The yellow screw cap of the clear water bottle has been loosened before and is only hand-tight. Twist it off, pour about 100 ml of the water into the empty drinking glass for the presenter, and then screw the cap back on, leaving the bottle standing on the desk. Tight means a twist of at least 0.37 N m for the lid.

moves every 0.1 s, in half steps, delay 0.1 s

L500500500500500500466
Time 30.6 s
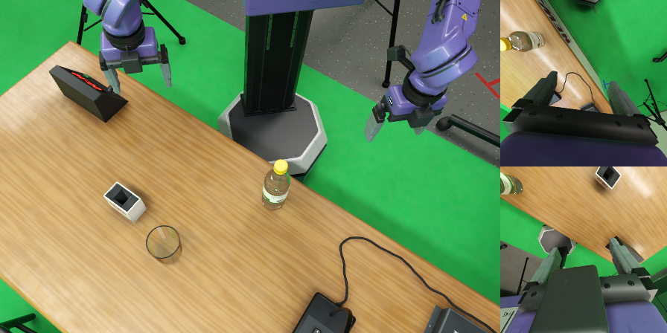C563 R448662380500600500402500482094e410639448 L577666356500600500599500517094e599596436

R504500500500488500500 L500500500500508500500
R508502497500470500500 L500500500500520500500
R513504494500448500500 L500500500500540500500
R516506492500428500500 L503500501500560500500
R521508492500412500500 L501500502500574500500
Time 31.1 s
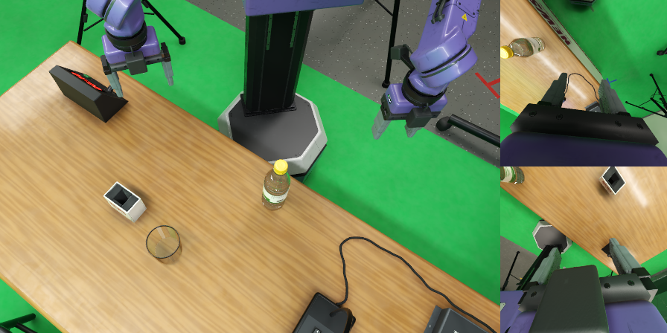C563 R449662379500600500406500465094e410638448 L576666356500600500600500504060e600596435

R525510491500396500500 L501500502500580500500
R530514488494384499500 L500500500500582500500
R534516486486376497500 L500500500500582500500
R536518482480372494500 L500500500500582500500
R536520482475370494500 L500500500500584500500
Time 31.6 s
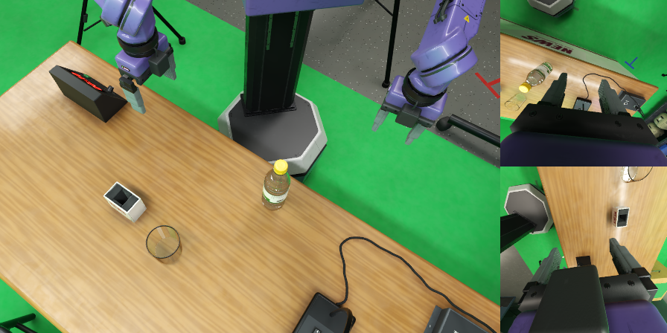C563 R455665377502600495465497407094e411637446 L577667356500600500584500445060e605598434

R538520481471368499500 L500500500500584500500
R539522483469368503500 L500500500500584500500
R539524483467368507500 L500500500500582500500e527516490
R540526484464370511500 L500498500500582500500
R540526484462372515500 L501500502500582500500
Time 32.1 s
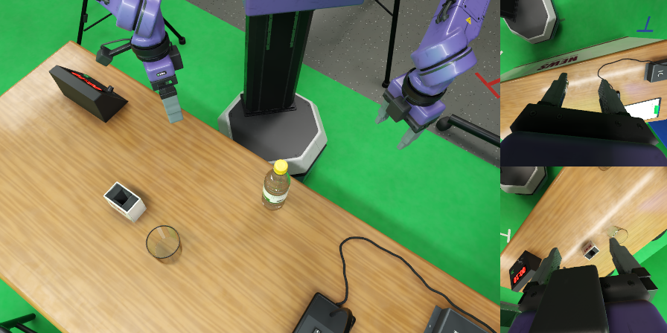C563 R463670373511597481553478418094e410641449 L577667356500600500539500408060e610601432

R541526483460372519500 L500500500500584500500
R541526483457374522500 L500500500500584500500
R543528485455374526500 L500500500500584500500
R543530485453376530500 L500500500500582500500
R541530486449378532500 L501500502500582500500
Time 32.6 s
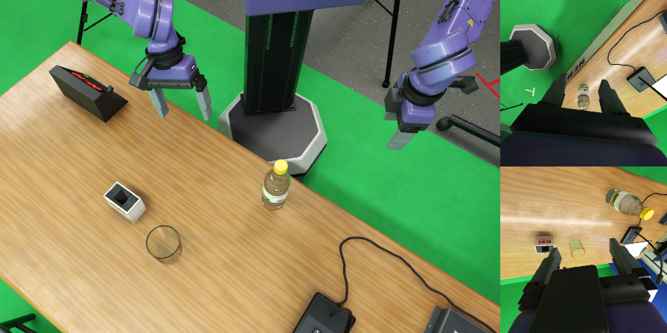C563 R470675370519593468596476488094e409645450 L576666356500600500487500401060e613603431

R541530486447382536500 L500500500500582500500
R542530488446384539500 L500500500500584500500e520524490
R543532489445386544500 L500500500500584500500
R543532489443388548500 L502500499500582500500
R543532489440390550500 L500500500500582500500
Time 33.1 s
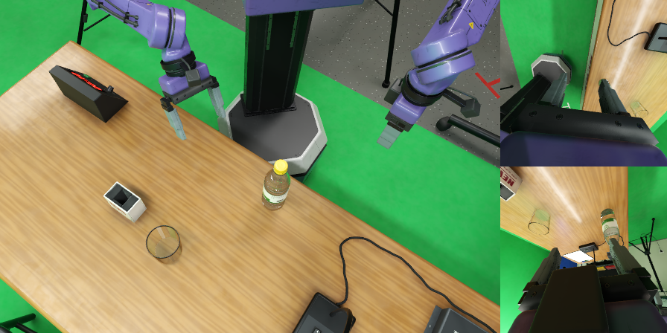C563 R478681367527585455574512567094e409651453 L577666356500600500435500424060e617607430

R543532489437392554500 L501500502500582500500
R541534490437394557500 L500500500500584500500
R542534492434398561500 L500500500500584500500
R543534494434402563500 L500500500501584502500e514526491
R544534495430404566500 L500500500500582500500
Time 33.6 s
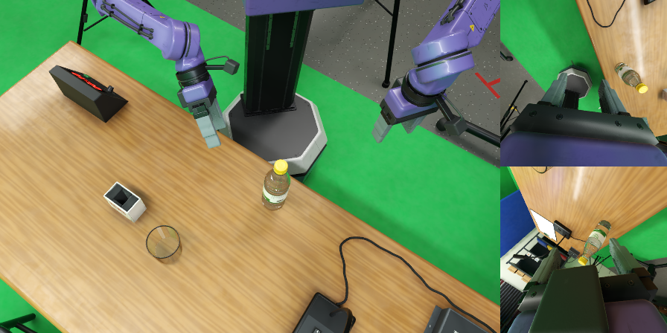C563 R487688365534574442499562579094e408653455 L576666356500600500404500473060e620611428

R544532495430408568500 L501500502500582500500
R544532495427410572500 L500500500500582500500
R543532497426416573500 L500500500500584500500
R544532498425418576500 L500500500500584500500
R543532501424422579500 L500500500500584500500e509526492
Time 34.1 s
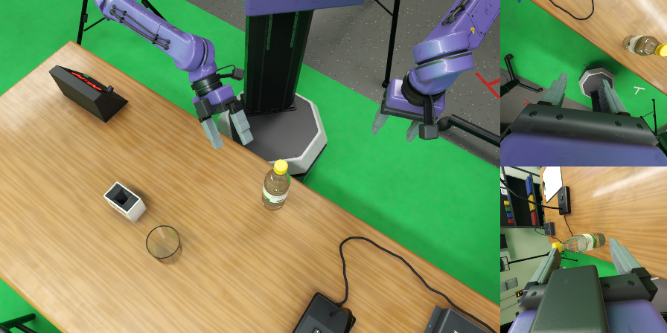C563 R496695363540561432430568519094e409651454 L576666356500600500405500530060e622615427

R544532503421426581500 L500500500500582500500
R543532504424434579500 L500500500501580502500
R543530504428442574500 L502500499500574500500
R543530504437458554500 L501502502500566500500
R548532505451476527500 L500500500500554500500
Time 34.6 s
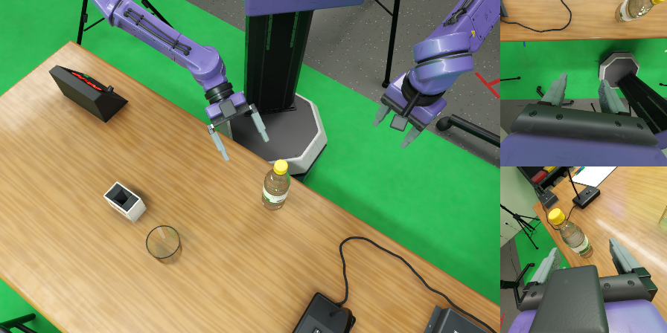C563 R504702363545547424411514456094e411644444 L577666356500600500435500576060e623620425

R548530508467488504500 L500500500500542500500
R541522509 L500500500500530500500
R529514508491498494500 L500500500500520500500
hold
hold
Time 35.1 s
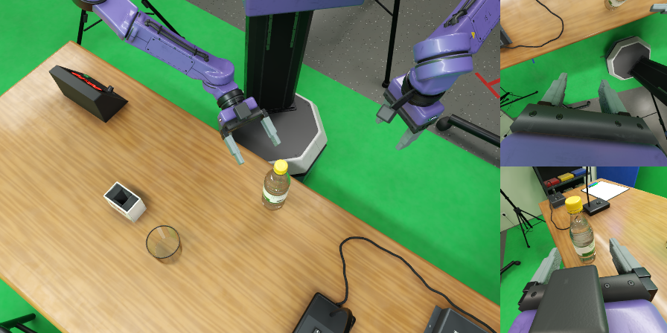C563 R512707364549535420415500448094e417642430 L577667356500600500457500590060e624622425

hold
hold
R502502499 L498500501
R507514489 L487500506
R516528476 L473498510
R526544462 L456498513e481498493
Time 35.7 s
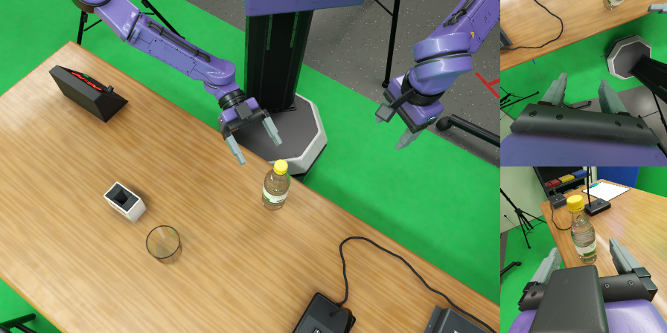C563 R513708364549534420415500448094e420642427 L576666357500600500458500591060e623622425

R534552452e556514431 L443496515e477500493
R541556441 L430498521
R544556432500500500494 L419498525
R546548431 L411500528
R543538437 L408502527
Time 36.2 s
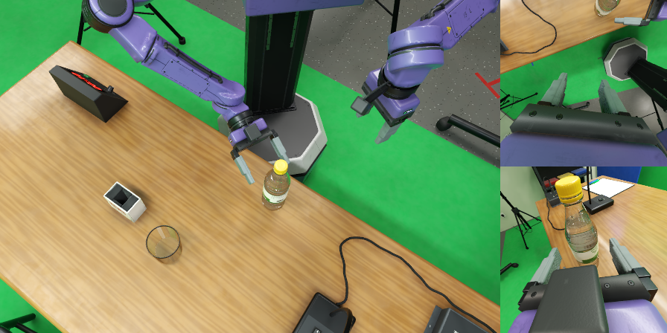C563 R519717354549534420415500448091e430644415 L565666360500600500458500591060e619621424

R534524450500500500495 L408504527
R526514462 L413508527500498500500
R514508477500500500497 L437506521
R507504489 L465504513
hold
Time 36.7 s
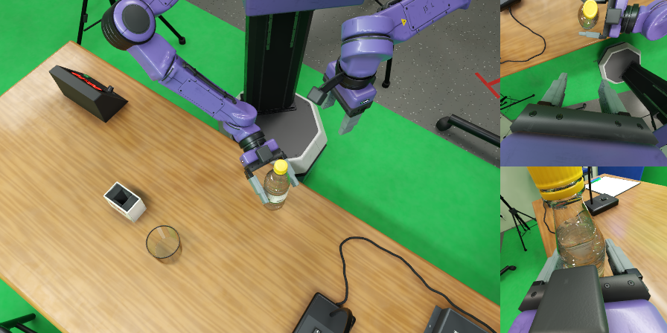C563 R525723344549534420415500448080e440647407 L546667365501600500457500590060e608619422

R502498499500500500495
L500500500
R500498500500500500495
hold
R501500502500500500495
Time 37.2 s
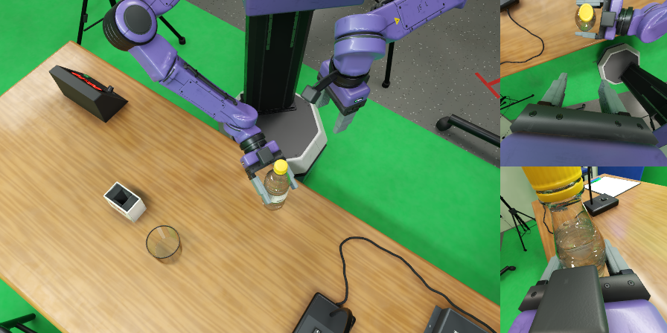C563 R526723344549534420415500448070e441647407 L546667366500600500457500590060e607619422

hold
R501500502500500500495
hold
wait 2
R500488500 L475510509
R500472500 L449520516
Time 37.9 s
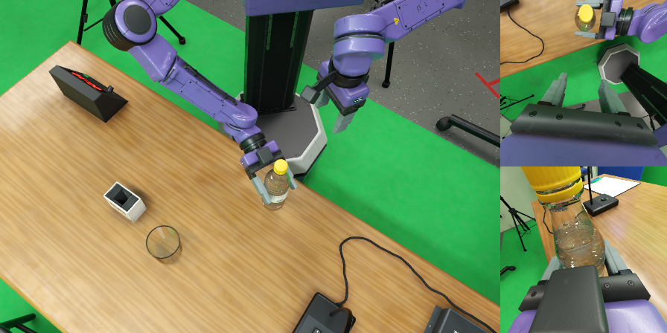C563 R526723344549534420415500448067e441647407 L546667366500600500457500590060e607619422

R500448500500504500500 L436532519e461518491
R500432504500512500500 L441536519
R509428518498522501500e503462498 L462536515
R520438535498532501500 L480534510
R536464560498534501500 L492524505
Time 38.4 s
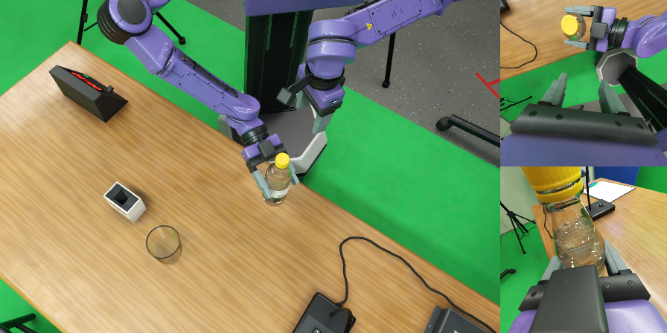C563 R526714344545534418412500452067e440641408 L536673368501600500457500590060e601622421

R545492578500532500500
R545510583500526500500
R540516574500520500500
R531514556
R522510538500508500500
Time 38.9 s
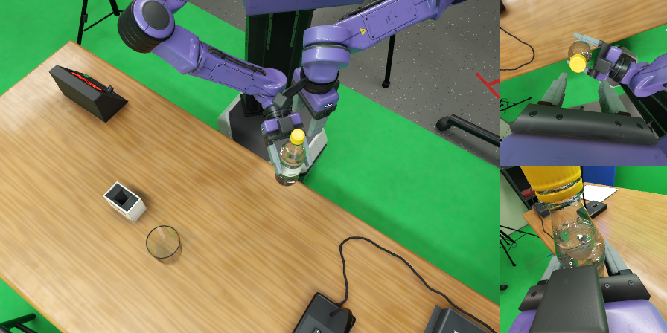C563 R533712357527534410404500471067e452641401 L534676369500600500457500590060e601623420

R514504522
hold
hold
hold
hold
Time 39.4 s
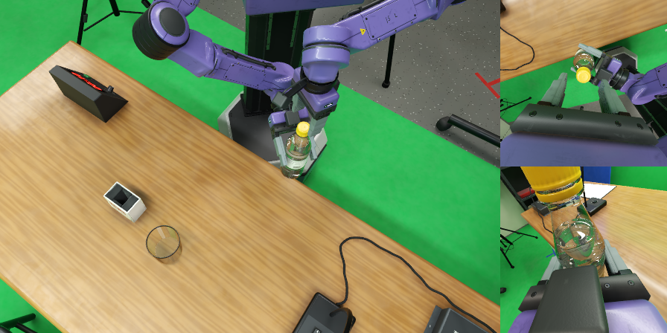C563 R536713362524534409403500474067e458642399 L534676369500600500457500590060e601623420

L502512499500500500494
L502524499
L501534497500500500493
L499538498
L499534498500500500493
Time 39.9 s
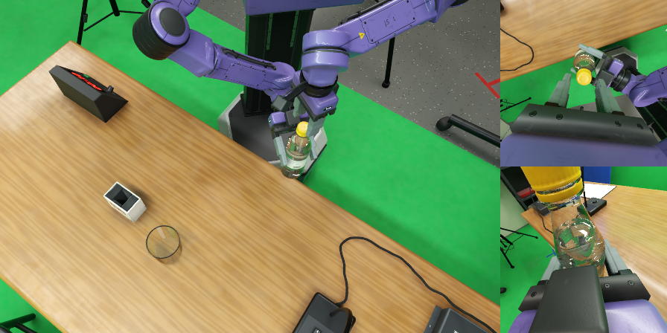C563 R536713362524534409403500474067e458642399 L535679369500600500457500590047e601624420

L500528500
hold
hold
hold
L501500502500500500493
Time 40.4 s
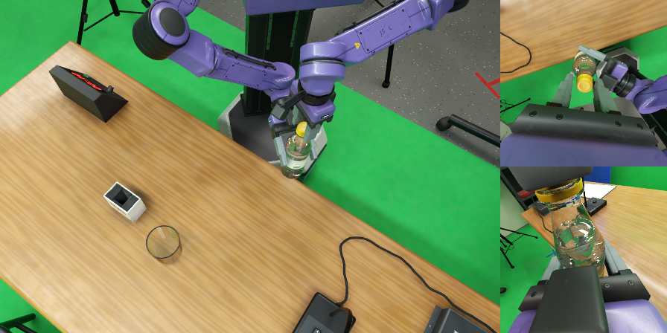C563 R536713362524534409403500474067e458642399 L535684368500600500457500590040e601627419

hold
L501500502500500500493
hold
L500500500500494500500
L500500500500472500500e499500503
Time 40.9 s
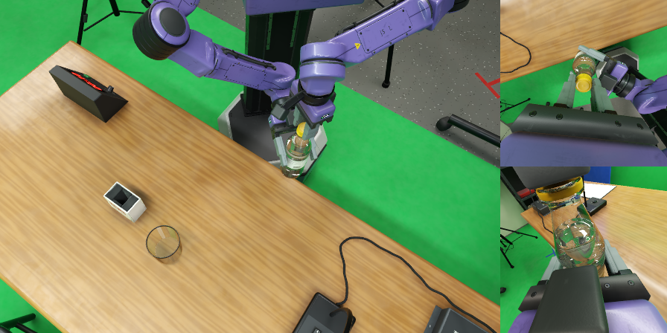C563 R536713362524534409403499474067e458642399 L535684368500600500457500590031e601627419

L500500500500444500493
L498498501500406500504
L500498500497378499500
L501498502497360499500e489460512
L501498502497354499500
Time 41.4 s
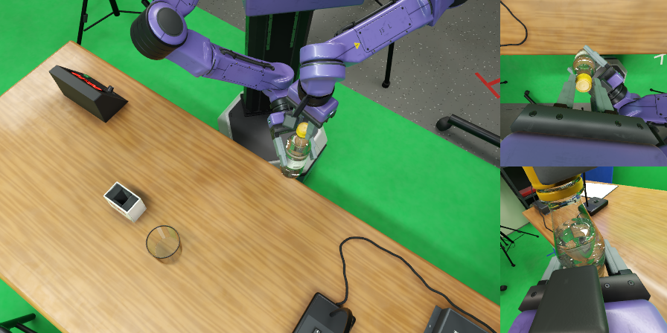C563 R536713362525534410404499473067e457643399 L534684368500600501424500565031e600624420

L501498502497354499500
L500498500498354501500
L500498500498354501500e484464515
L500496500498354501500
L500498500497354499500
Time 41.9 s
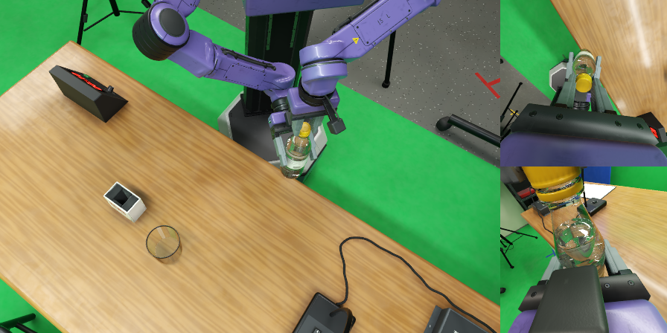C563 R536713362524534409403499474067e458643399 L535684368500600501405500470031e596616423

L499498498497354499500
L499496498497354499500
L499496498497354499500e471468521
L499496498497354499500
L501496497496354498500
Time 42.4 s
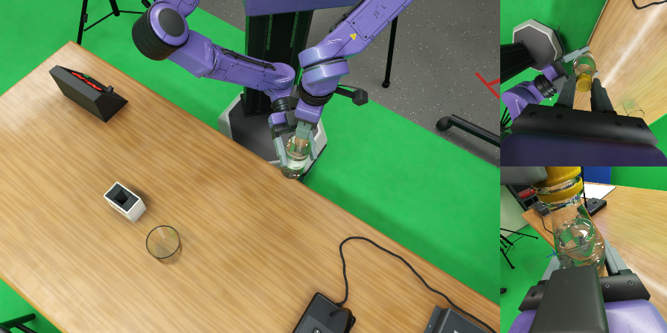C563 R536713362524534409403500474067e458643399 L534684369500600502475502403031e591609427

L501496497496354498500e476480518
L501496497496354498500e486488511
L501496497496354498500e494492506
L501498497496354498500e494494506
L502498499496354498500e498496504
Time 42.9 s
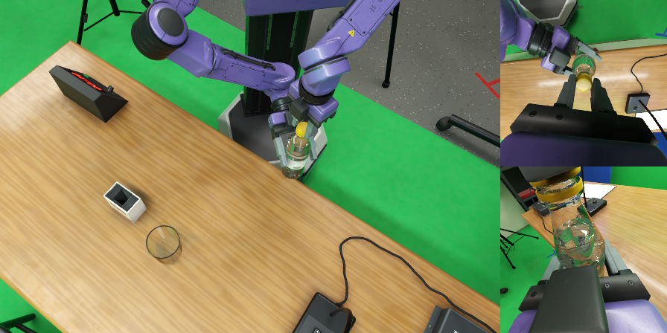C563 R536713362524534409403501474067e458643399 L534684369499600501570502428031e587606430

L502498499498354497500e499498503
L502496499498354497500e498498501
L503496498498354497500e497498502
L503496498498356497500e495498503
L503496498498358497500e495498503
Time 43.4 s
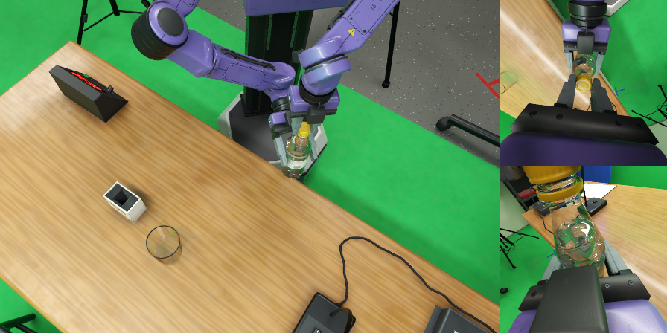C563 R536713362525534409403501474067e458643399 L534683369499600501598501522031e587605430

L503496501501368497500e497498502
L501496502499386498500e500498500
R499498503499500498500 L501492502500422500500
L500484500
L500476500
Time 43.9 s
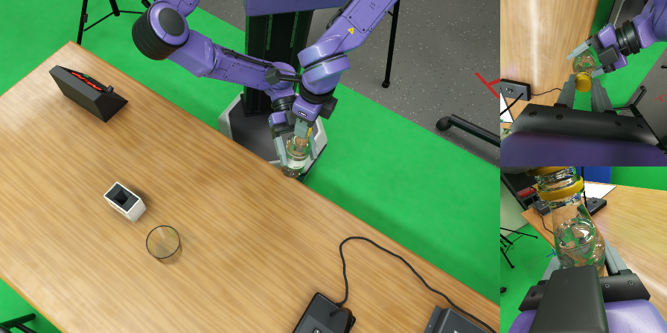C563 R536713362524534409403500474067e458643399 L534683368500600500547500588031e586605431

L500472500
L499478503
hold
hold
hold
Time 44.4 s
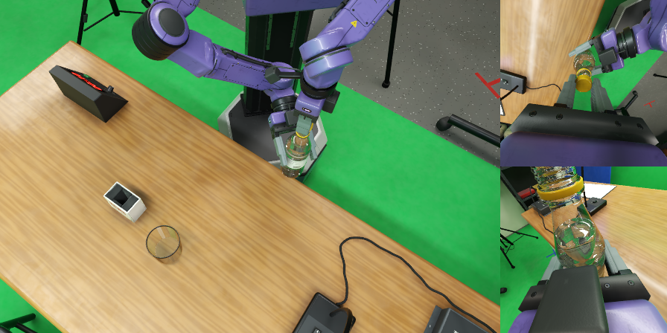C563 R536713362524534409403500474067e458643399 L534679368500600500541500591031e586604432

hold
hold
hold
hold
L501498502
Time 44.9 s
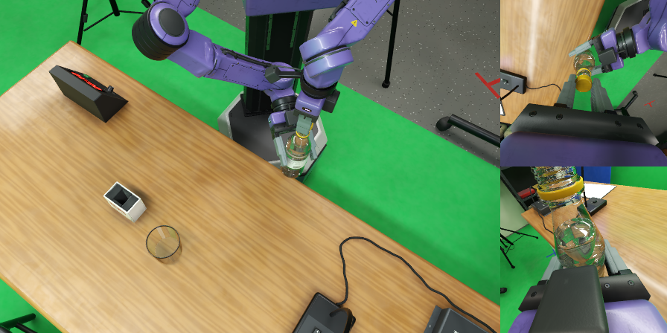C563 R536713362524534409403500474067e458643399 L534678368500600500541500591031e586604432

hold
hold
R487498491500502500500
R474498478
R455498462500506500500
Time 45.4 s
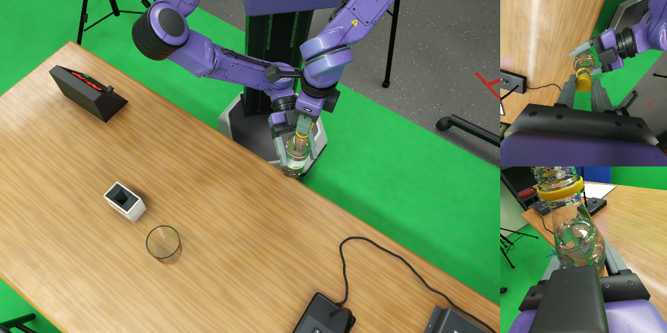C563 R536713362524534409403500474067e458643399 L535678368500600500541500591031e586603432

R439496449500508500500
R419494433500510500500e433492528
R405492421500510500500e424494537
R396490414500512496500
R393486409501514490500
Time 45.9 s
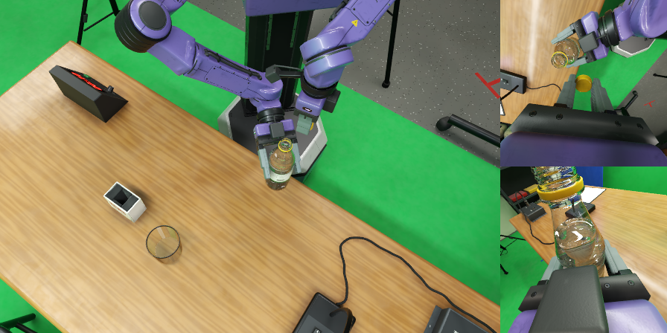C563 R524713351520534408402500479067e447641403 L535678368500600500541500591031e586604432

R393486409503520479500
R394486411505522471500
R397488416505526463500e446510539
R402490420506526461500e454518536
R408496426505526459500e465520527
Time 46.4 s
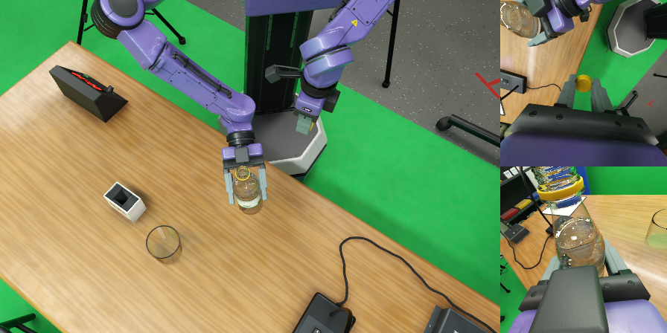C563 R502711333513534407401515492067e434641411 L535678368500600500541500591031e586603432

R417500432504524457500
R429500441503520460500
R442504454504516465500
R458504467502510473500
R472504478502508480500
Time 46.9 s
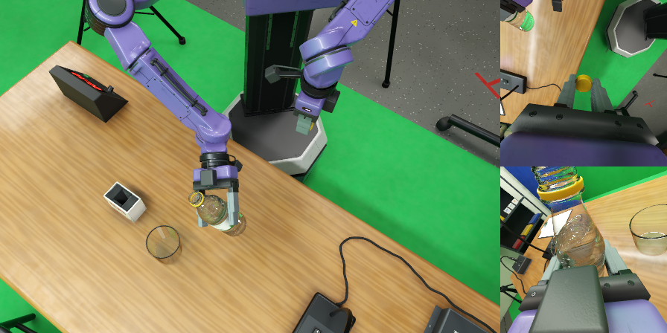C563 R486712319507534406410542508067e429645416 L534678368500600500541500591031e586603432

R483502487
hold
hold
hold
hold
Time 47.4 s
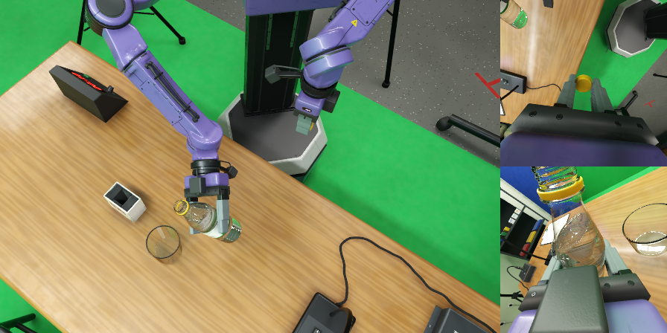C563 R482713316507534406414549512067e429646416 L534678368500600500541500591031e586603432

hold
hold
R504494502499500498500
hold
hold
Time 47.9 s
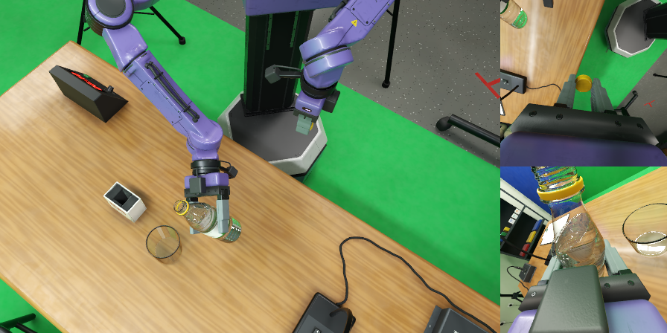C563 R482712316507534406414549512067e429646416 L534678368500600500541500591031e586603432

hold
hold
R507502496501504487500
R514508489502510473500
R517518478504514462500
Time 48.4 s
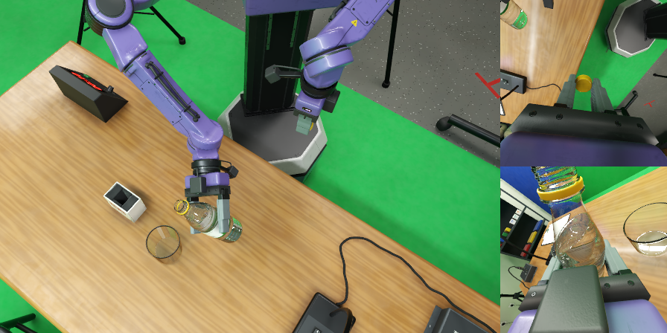C563 R482712316507534406415551512067e429646416 L534678368500600500541500591031e586603432

R512526471504516457500 L501500502
R506530465504516457500
R502534463504516457500
R500536462504516457500
R501536464503516456500
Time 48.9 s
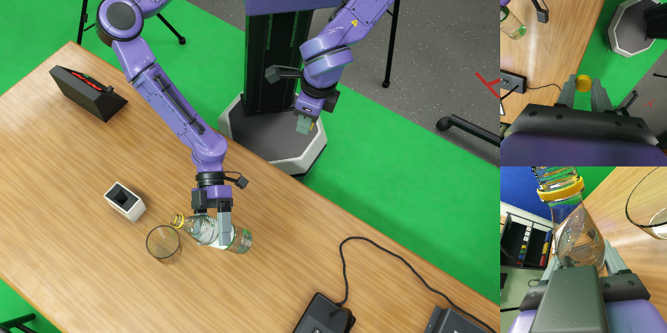C563 R484719309507534406436574522067e435653411 L534678368500600500541500591031e586603432

R502534470503516456500
R507530477504516455500
R508516483504516455500
R509502487504516455500e506524501
R507482489503516456500
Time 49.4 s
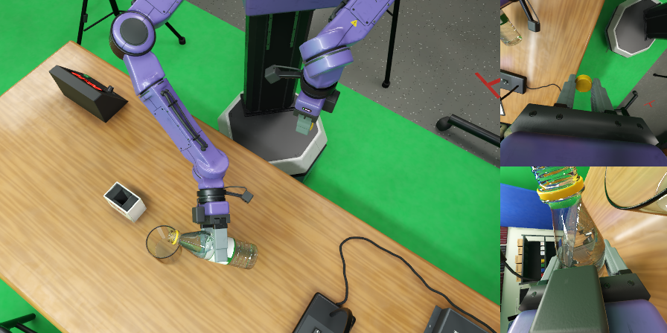C563 R485725303507534406462588529067e439658410 L534678368500600500541500591031e586603432

R507470489504516457500
R502464489502514463500
R501468490503512467500
R500474493501508476500
R500480496500506481500
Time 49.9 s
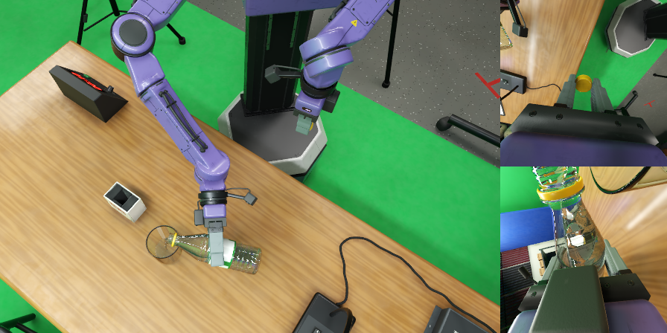C563 R486721300507534406491594534067e439659410 L534678368500600500541500591031e586603432

R501486497500504488500
hold
hold
hold
hold
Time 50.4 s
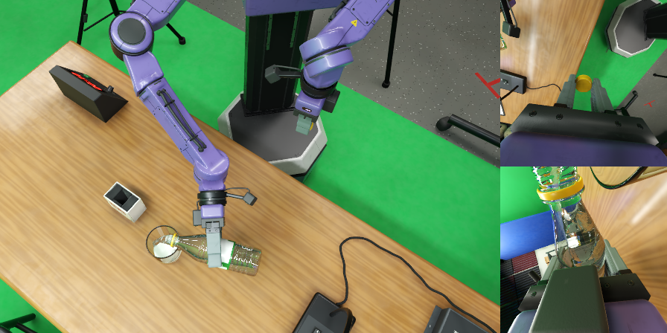C563 R486719299507534406500594534067e438659410 L534678368500600500541500591031e586603432

R499496503500500500504
hold
hold
hold
hold
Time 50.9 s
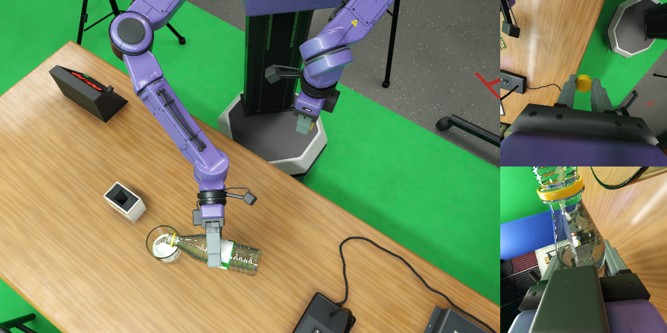C563 R486718300507534406500594534067e438659410 L534678368500600500541500591031e586603432

hold
R501498502
R502504503500496507500
R503514508498494515500
R500524512497490528500
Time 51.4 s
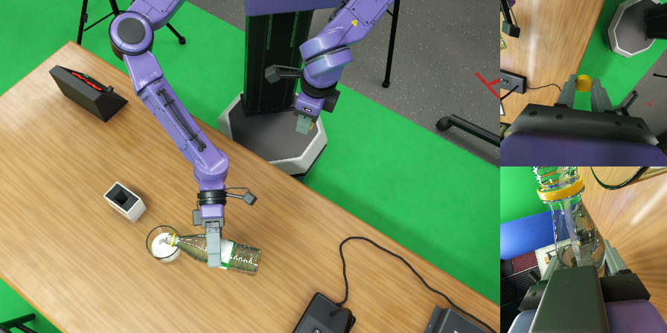C563 R486719300507534406499594534067e438659410 L534678368500600500541500591031e586603432

R500532514496486538500
R496532517496484543500
R495524518496482545500
R493506519496484545500
R491486520496484545500
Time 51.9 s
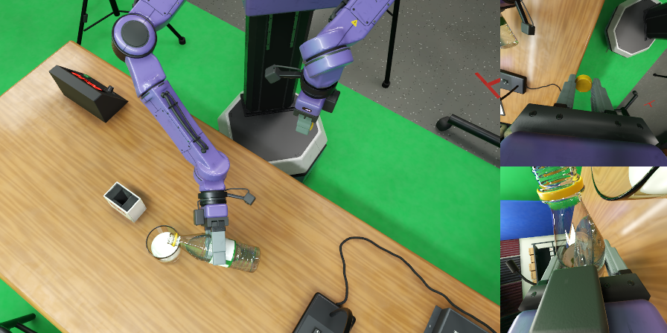C563 R486725302507534406472591531067e439659410 L534678368500600500541500591031e586603432

R493470523497484544500
R496462531497484544500
R500458538496484543500e470466517
R501458542495484544500e468468520
R499458543495484544500
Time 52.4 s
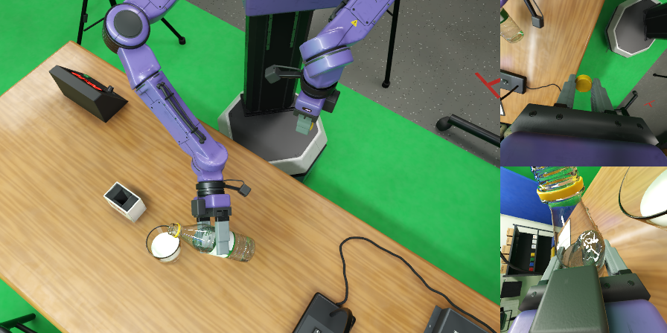C563 R484720307507535406442578524067e436653411 L534678368500600500541500591031e586603432

R498460542495484544500
R492464536496484543500
R488472529498484542500
R487482517498488530500
R492490510
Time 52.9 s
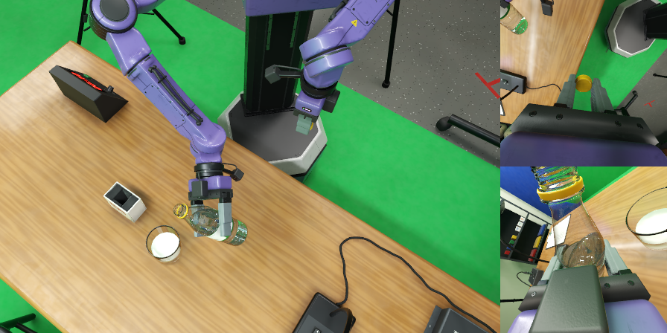C563 R483713315507534406419556514067e430647415 L534678368500600500541500591031e586604432

R498494504
hold
hold
hold
hold
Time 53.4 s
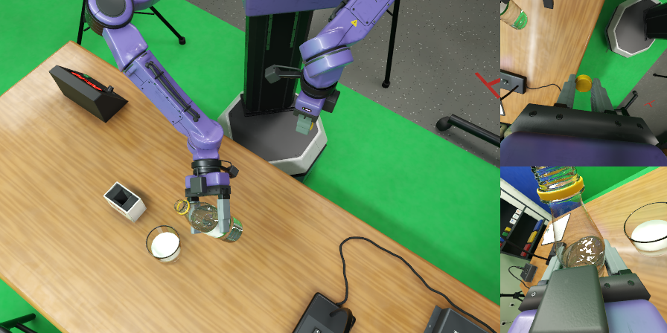C563 R482712316508534406414550511067e429646416 L534678368500600500541500591031e586604432

R501498502500500500500
hold
R503496505499500503500
R512492511499498510500
R524490523498494515500
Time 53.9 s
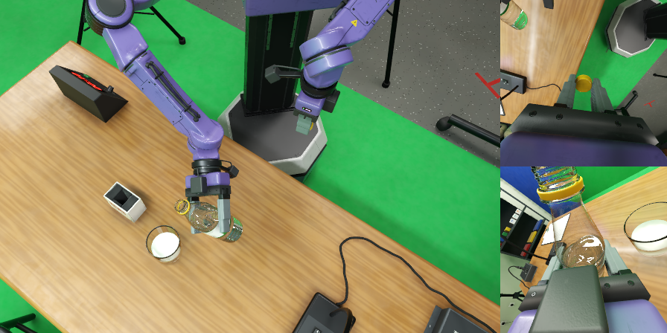C563 R482712316507534406414550511067e429646416 L534678368500600500541500591031e586604432

R536488531498492523500
R548490543497488528500
R559490552496484535500e511490491
R572492561496480538500
R580496570496476538500
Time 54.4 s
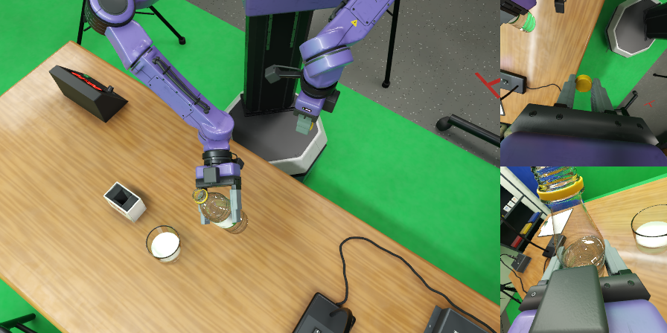C563 R490711322508534406407535505067e430643415 L534678368500600500541500591031e586604432

R588500575496476538500
R595504582494474539500
R599506584494476535500
R601508588496478527500e556496462
R602508589497482518500e567504460
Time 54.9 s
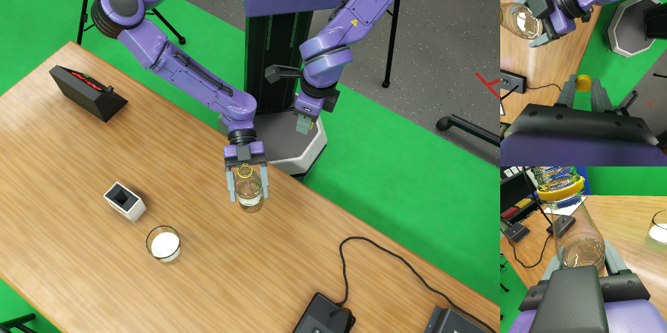C563 R507711337514534407401508488067e437640410 L534678368500600500541500591031e586604432

R603508591499486510500e570508461
R599508589499488506500e575512462
R591504580500490500500e570512468
R578500567500490500500e562510475
R559498552e548506482
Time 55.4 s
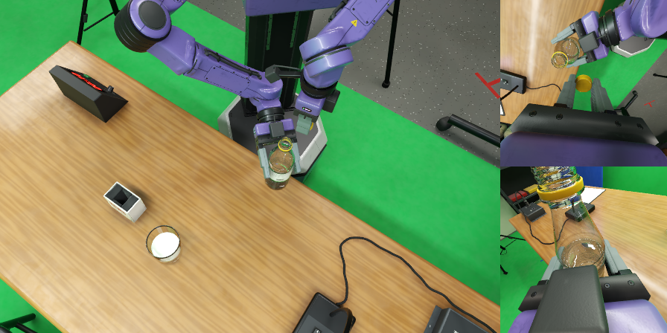C563 R527713354520534408402500478067e450642402 L535678368500600500541500591031e586603432

R542498540500494500500
R528498525
R517498515
hold
hold
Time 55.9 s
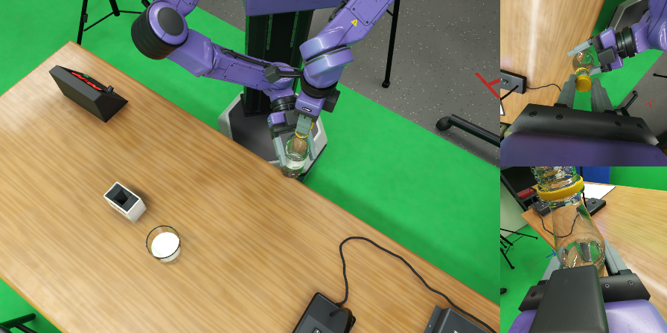C563 R536713362524534409403500474067e458643399 L535678368500600500541500591031e586603432

hold
hold
hold
hold
hold
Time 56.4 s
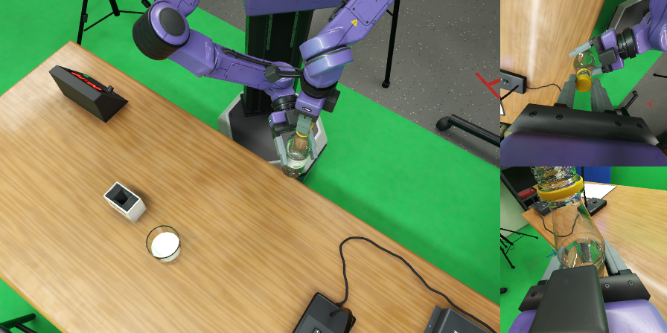C563 R537713362524534409403500474067e458643399 L535678368500600500541500591031e586603432

R498498501
hold
hold
R500498500
hold
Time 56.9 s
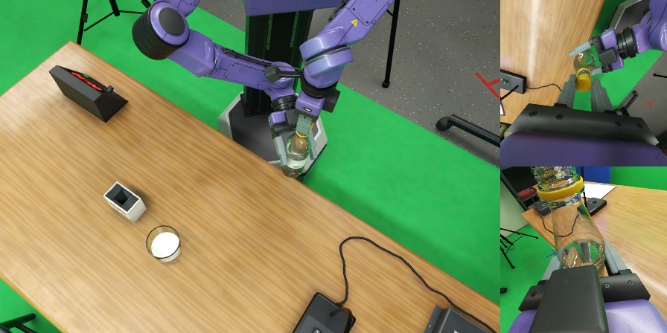C563 R536713362524534409403500474067e458643399 L535678368500600500541500591031e586603432

hold
hold
hold
hold
hold
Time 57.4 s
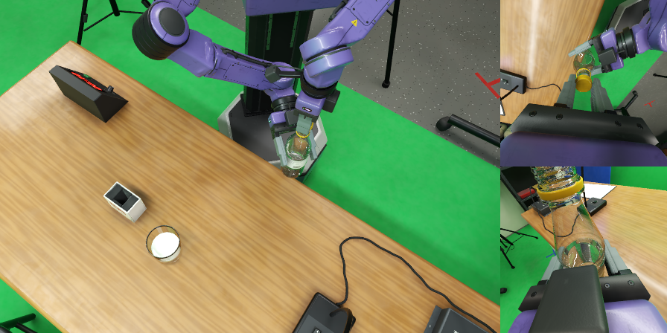C563 R536713362524534409403500474067e458643399 L535678368500600500541500591031e586603432

hold
hold
L497504502
L497510502
L497514502
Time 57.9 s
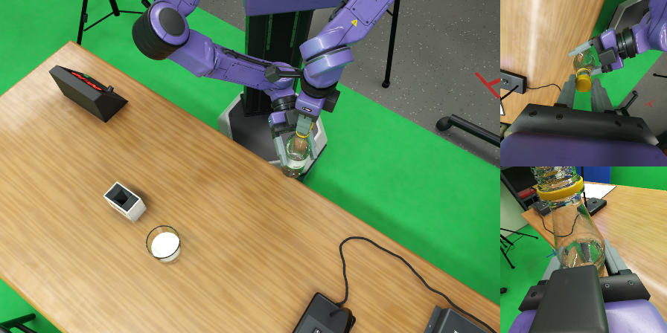C563 R536713362524534409403500474067e458643399 L534679369500600500541500591031e586604432

L498514501
L498514501
L499514503
L499516503
L501516502
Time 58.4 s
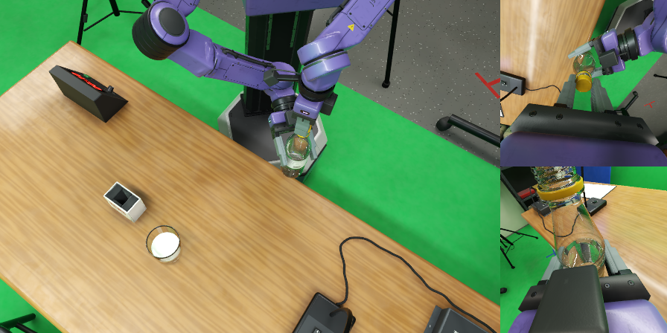C563 R536713362524534409403500474067e458643399 L534681369500600500541500591031e586604431

L501512502500516500500
L500508500500540500500
L500502500500574500500e522516486
L501502502500608500500
L501502502500630500500
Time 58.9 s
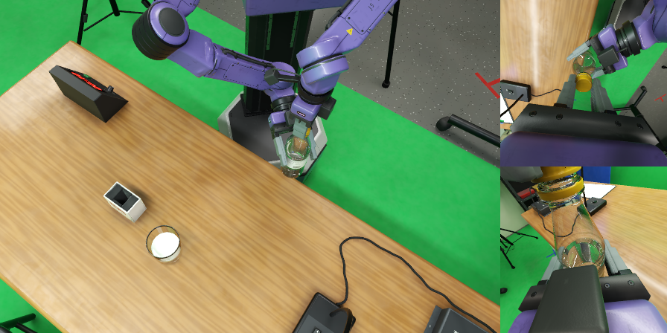C563 R536713362524534409403501474067e458643399 L534683369500600500557500582031e587606430

L501502502500642500500e534532476
L501502502500644500500
L500502500500646500500
L500502500499646498500e527538478
L500502500499648498500
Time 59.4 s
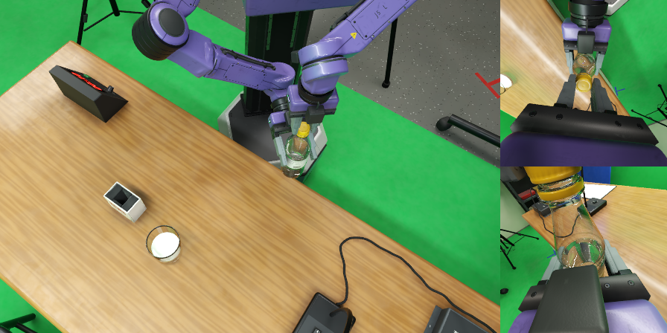C563 R536713362524534409403501474067e458643399 L534684369499600500600501502031e594611426

L500502500499648498500
L500502500499648498500e520542483
L500502500497646499500
L500502500497646499500
L500502500498646501500e516544485
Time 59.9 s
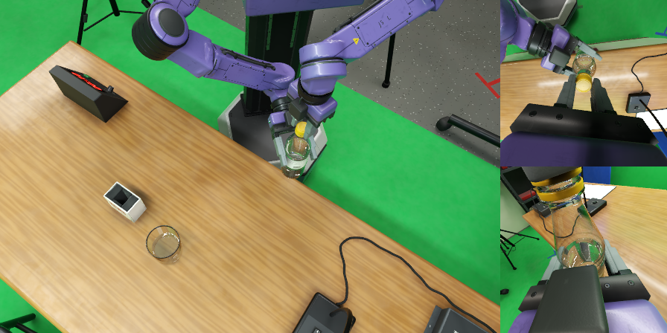C563 R536713362525533409403502475067e458643399 L534684369500600501553501415031e598619422

L500502500498648501500
L497502499498648501500
L497502499497648502500e510544489
L497502499497646502500
L497502499497646502500e511550491
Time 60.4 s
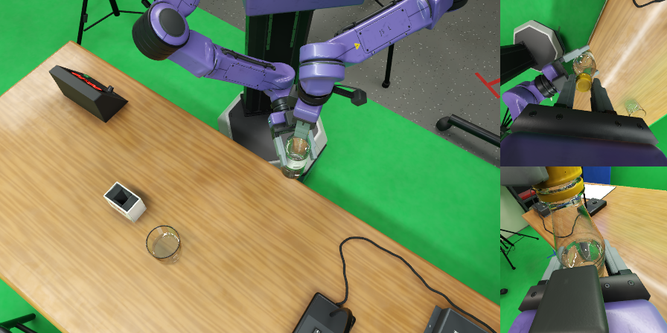C563 R536713362524533409403501475067e458643399 L534684369501600502455502411031e600627419

L498502501498644504500
L498502501499638503500
L497502499499626503500e505538497
L497502499499612503500
L497502499500594504500
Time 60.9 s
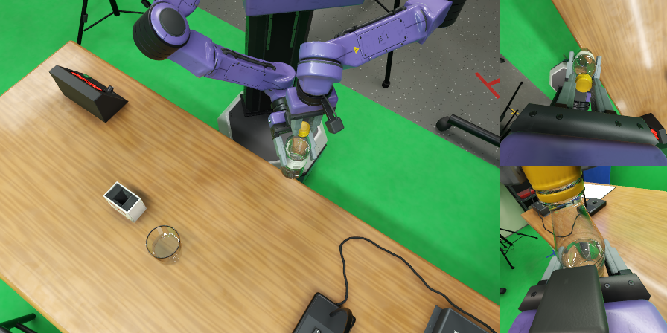C563 R536713362524534409403500474067e458643399 L534684369502600501401502487031e601635418

L498500501500576504500e506528498
L498500501500552504500
L498502501499530503500
hold
hold
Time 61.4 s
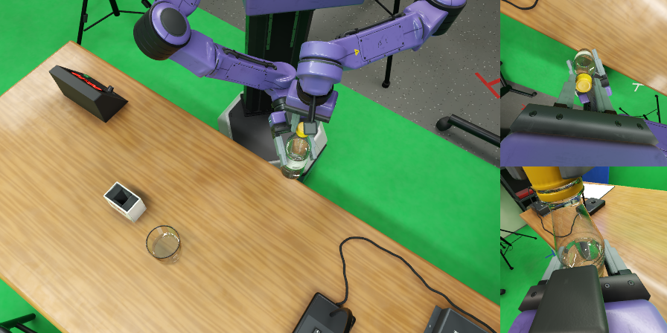C563 R536713362523534409403500476066e459643399 L534684368501600500406501535031e601640418

hold
L498502504499504503529
hold
L499500503
L499498503501502502500
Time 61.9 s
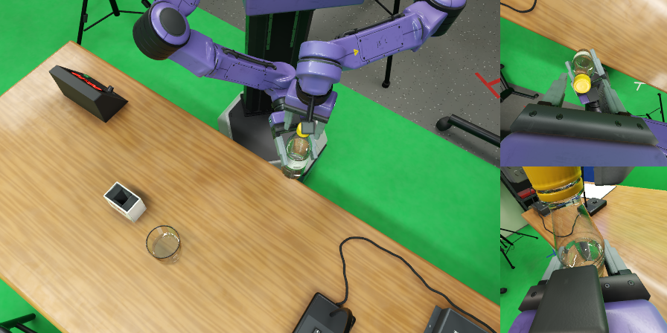C563 R537713362524534409403500474066e458642399 L534685368501600499407501537060e601640418

hold
L498490501
L500476500
R494496494500498500500 L500456500
R489492483500496500500 L501438502
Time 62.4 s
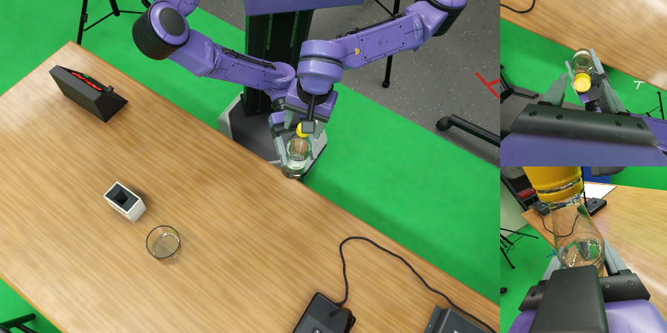C563 R536713362524534409403500474066e458642399 L534683369500600500407500538060e601640418

R479486466500492500500 L499424503
R469482451500490500500 L498414501e486454509
R457482432500482500500 L498416501e485458510
R451484420500476500500 L498424501e482462509
R456504424500468500500 L499446503
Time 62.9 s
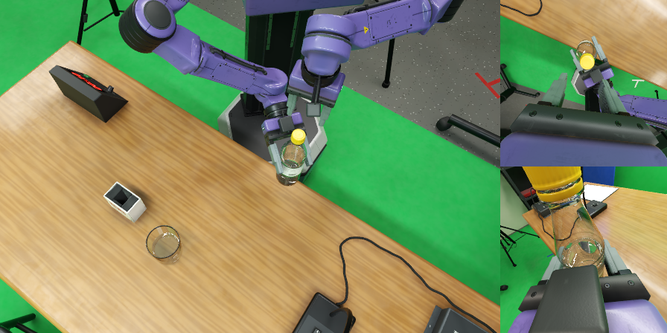C563 R532711355529534411405500469066e450640402 L534669369500600500407500538060e599631419

R466532443500462500500 L501468502
R480558468500468500500
R489570486501478502500
R493562497
R498544501
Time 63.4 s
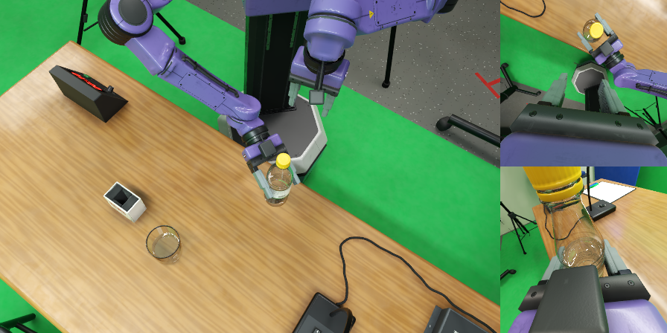C563 R526717344548534419414501450066e440643408 L534662369500600500407500538060e598627420

R499524503
hold
hold
L500500500
R501500502500500500500
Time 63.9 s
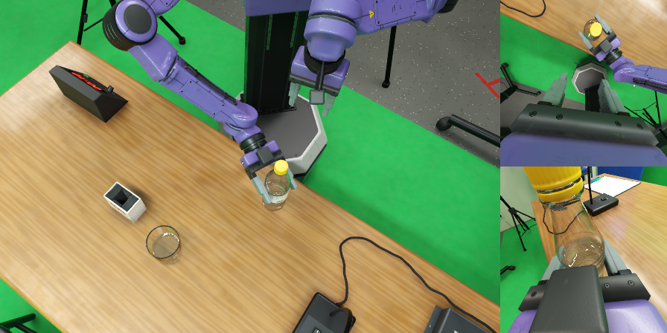C563 R526723344549534420415500448066e441646407 L534662369500600500407500538060e598627420

hold
hold
R500498500
hold
hold
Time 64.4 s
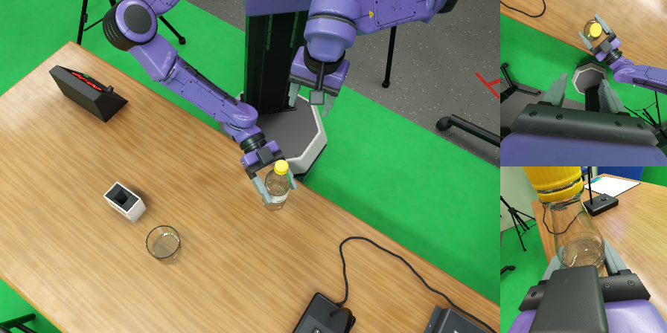C563 R526723344549534420415500448066e441646407 L534662369500600500407500538060e597627420

hold
hold
hold
hold
hold
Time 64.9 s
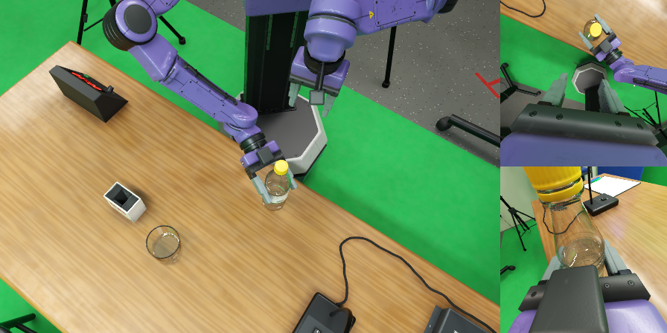C563 R526723344549534420415500448066e441646407 L534662369500600500407500538060e597627420

R500500500500500500528
hold
hold
hold
R499500503
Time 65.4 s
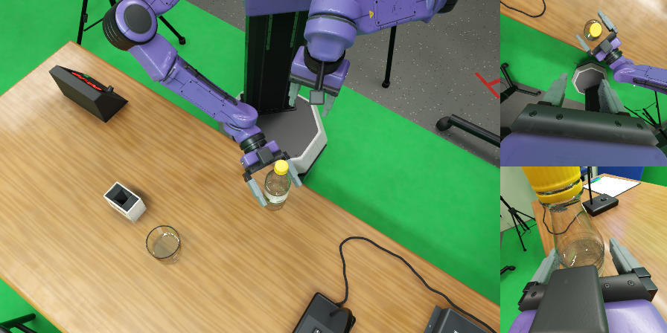C563 R526723344549534420415500448094e441646407 L534662369500600500407500538060e597627420

R492498514
R483494532
R470488550
R460480563
R453468575
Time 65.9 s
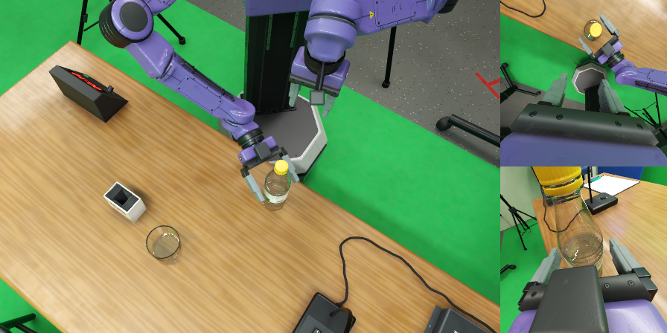C563 R523722348549534420415500448094e438646409 L534662369500600500407500538060e597627420

R449458584
R449450584e415492587
R454448577
R463450564
R469454553
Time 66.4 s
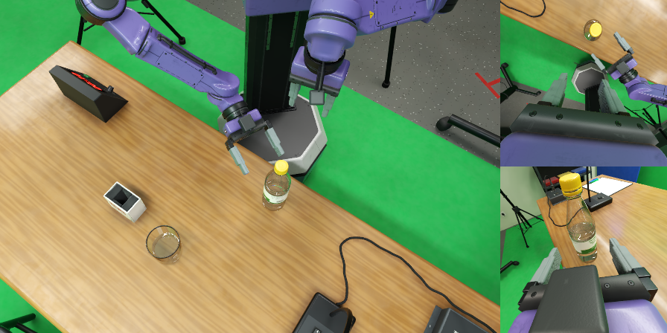C563 R513714363549535420415500448094e423643423 L534662369500600500407500538060e597627419

R481466533
R490480518
hold
hold
hold
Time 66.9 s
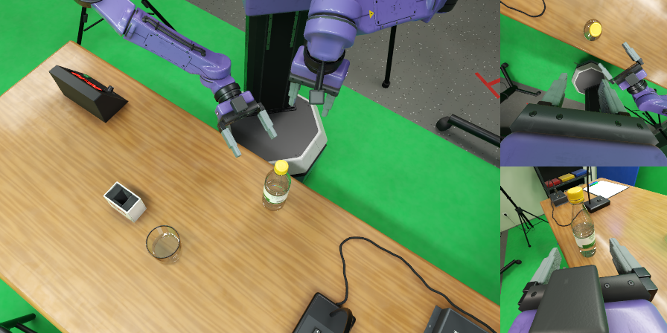C563 R509708370549534420415500448094e415644435 L534662369500600500407500538060e597627420

hold
hold
hold
hold
hold
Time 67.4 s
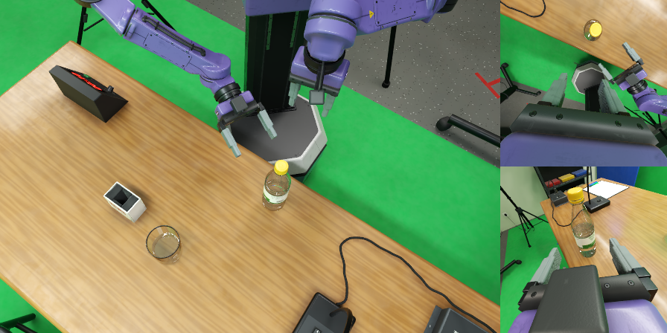C563 R509708370549534420415500448094e415644435 L534662369500600500407500538060e597627420

hold
hold
hold
hold
hold
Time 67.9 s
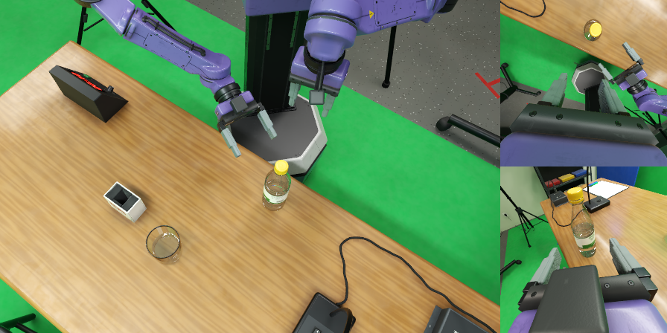C563 R509708370549534420415500448094e415644435 L534662369500600500407500538060e597627420

hold
hold
hold
hold
hold
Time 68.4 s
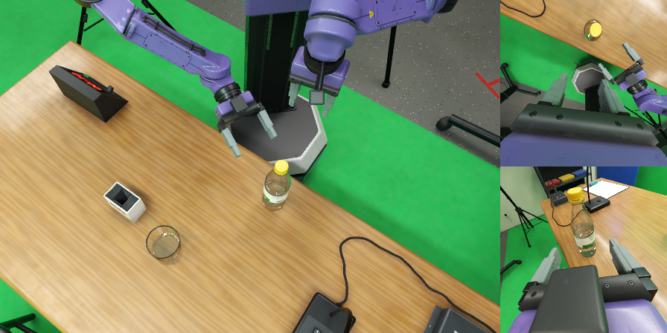C563 R509708370549534420415500448094e415644435 L534662369500600500407500538060e597627420

done
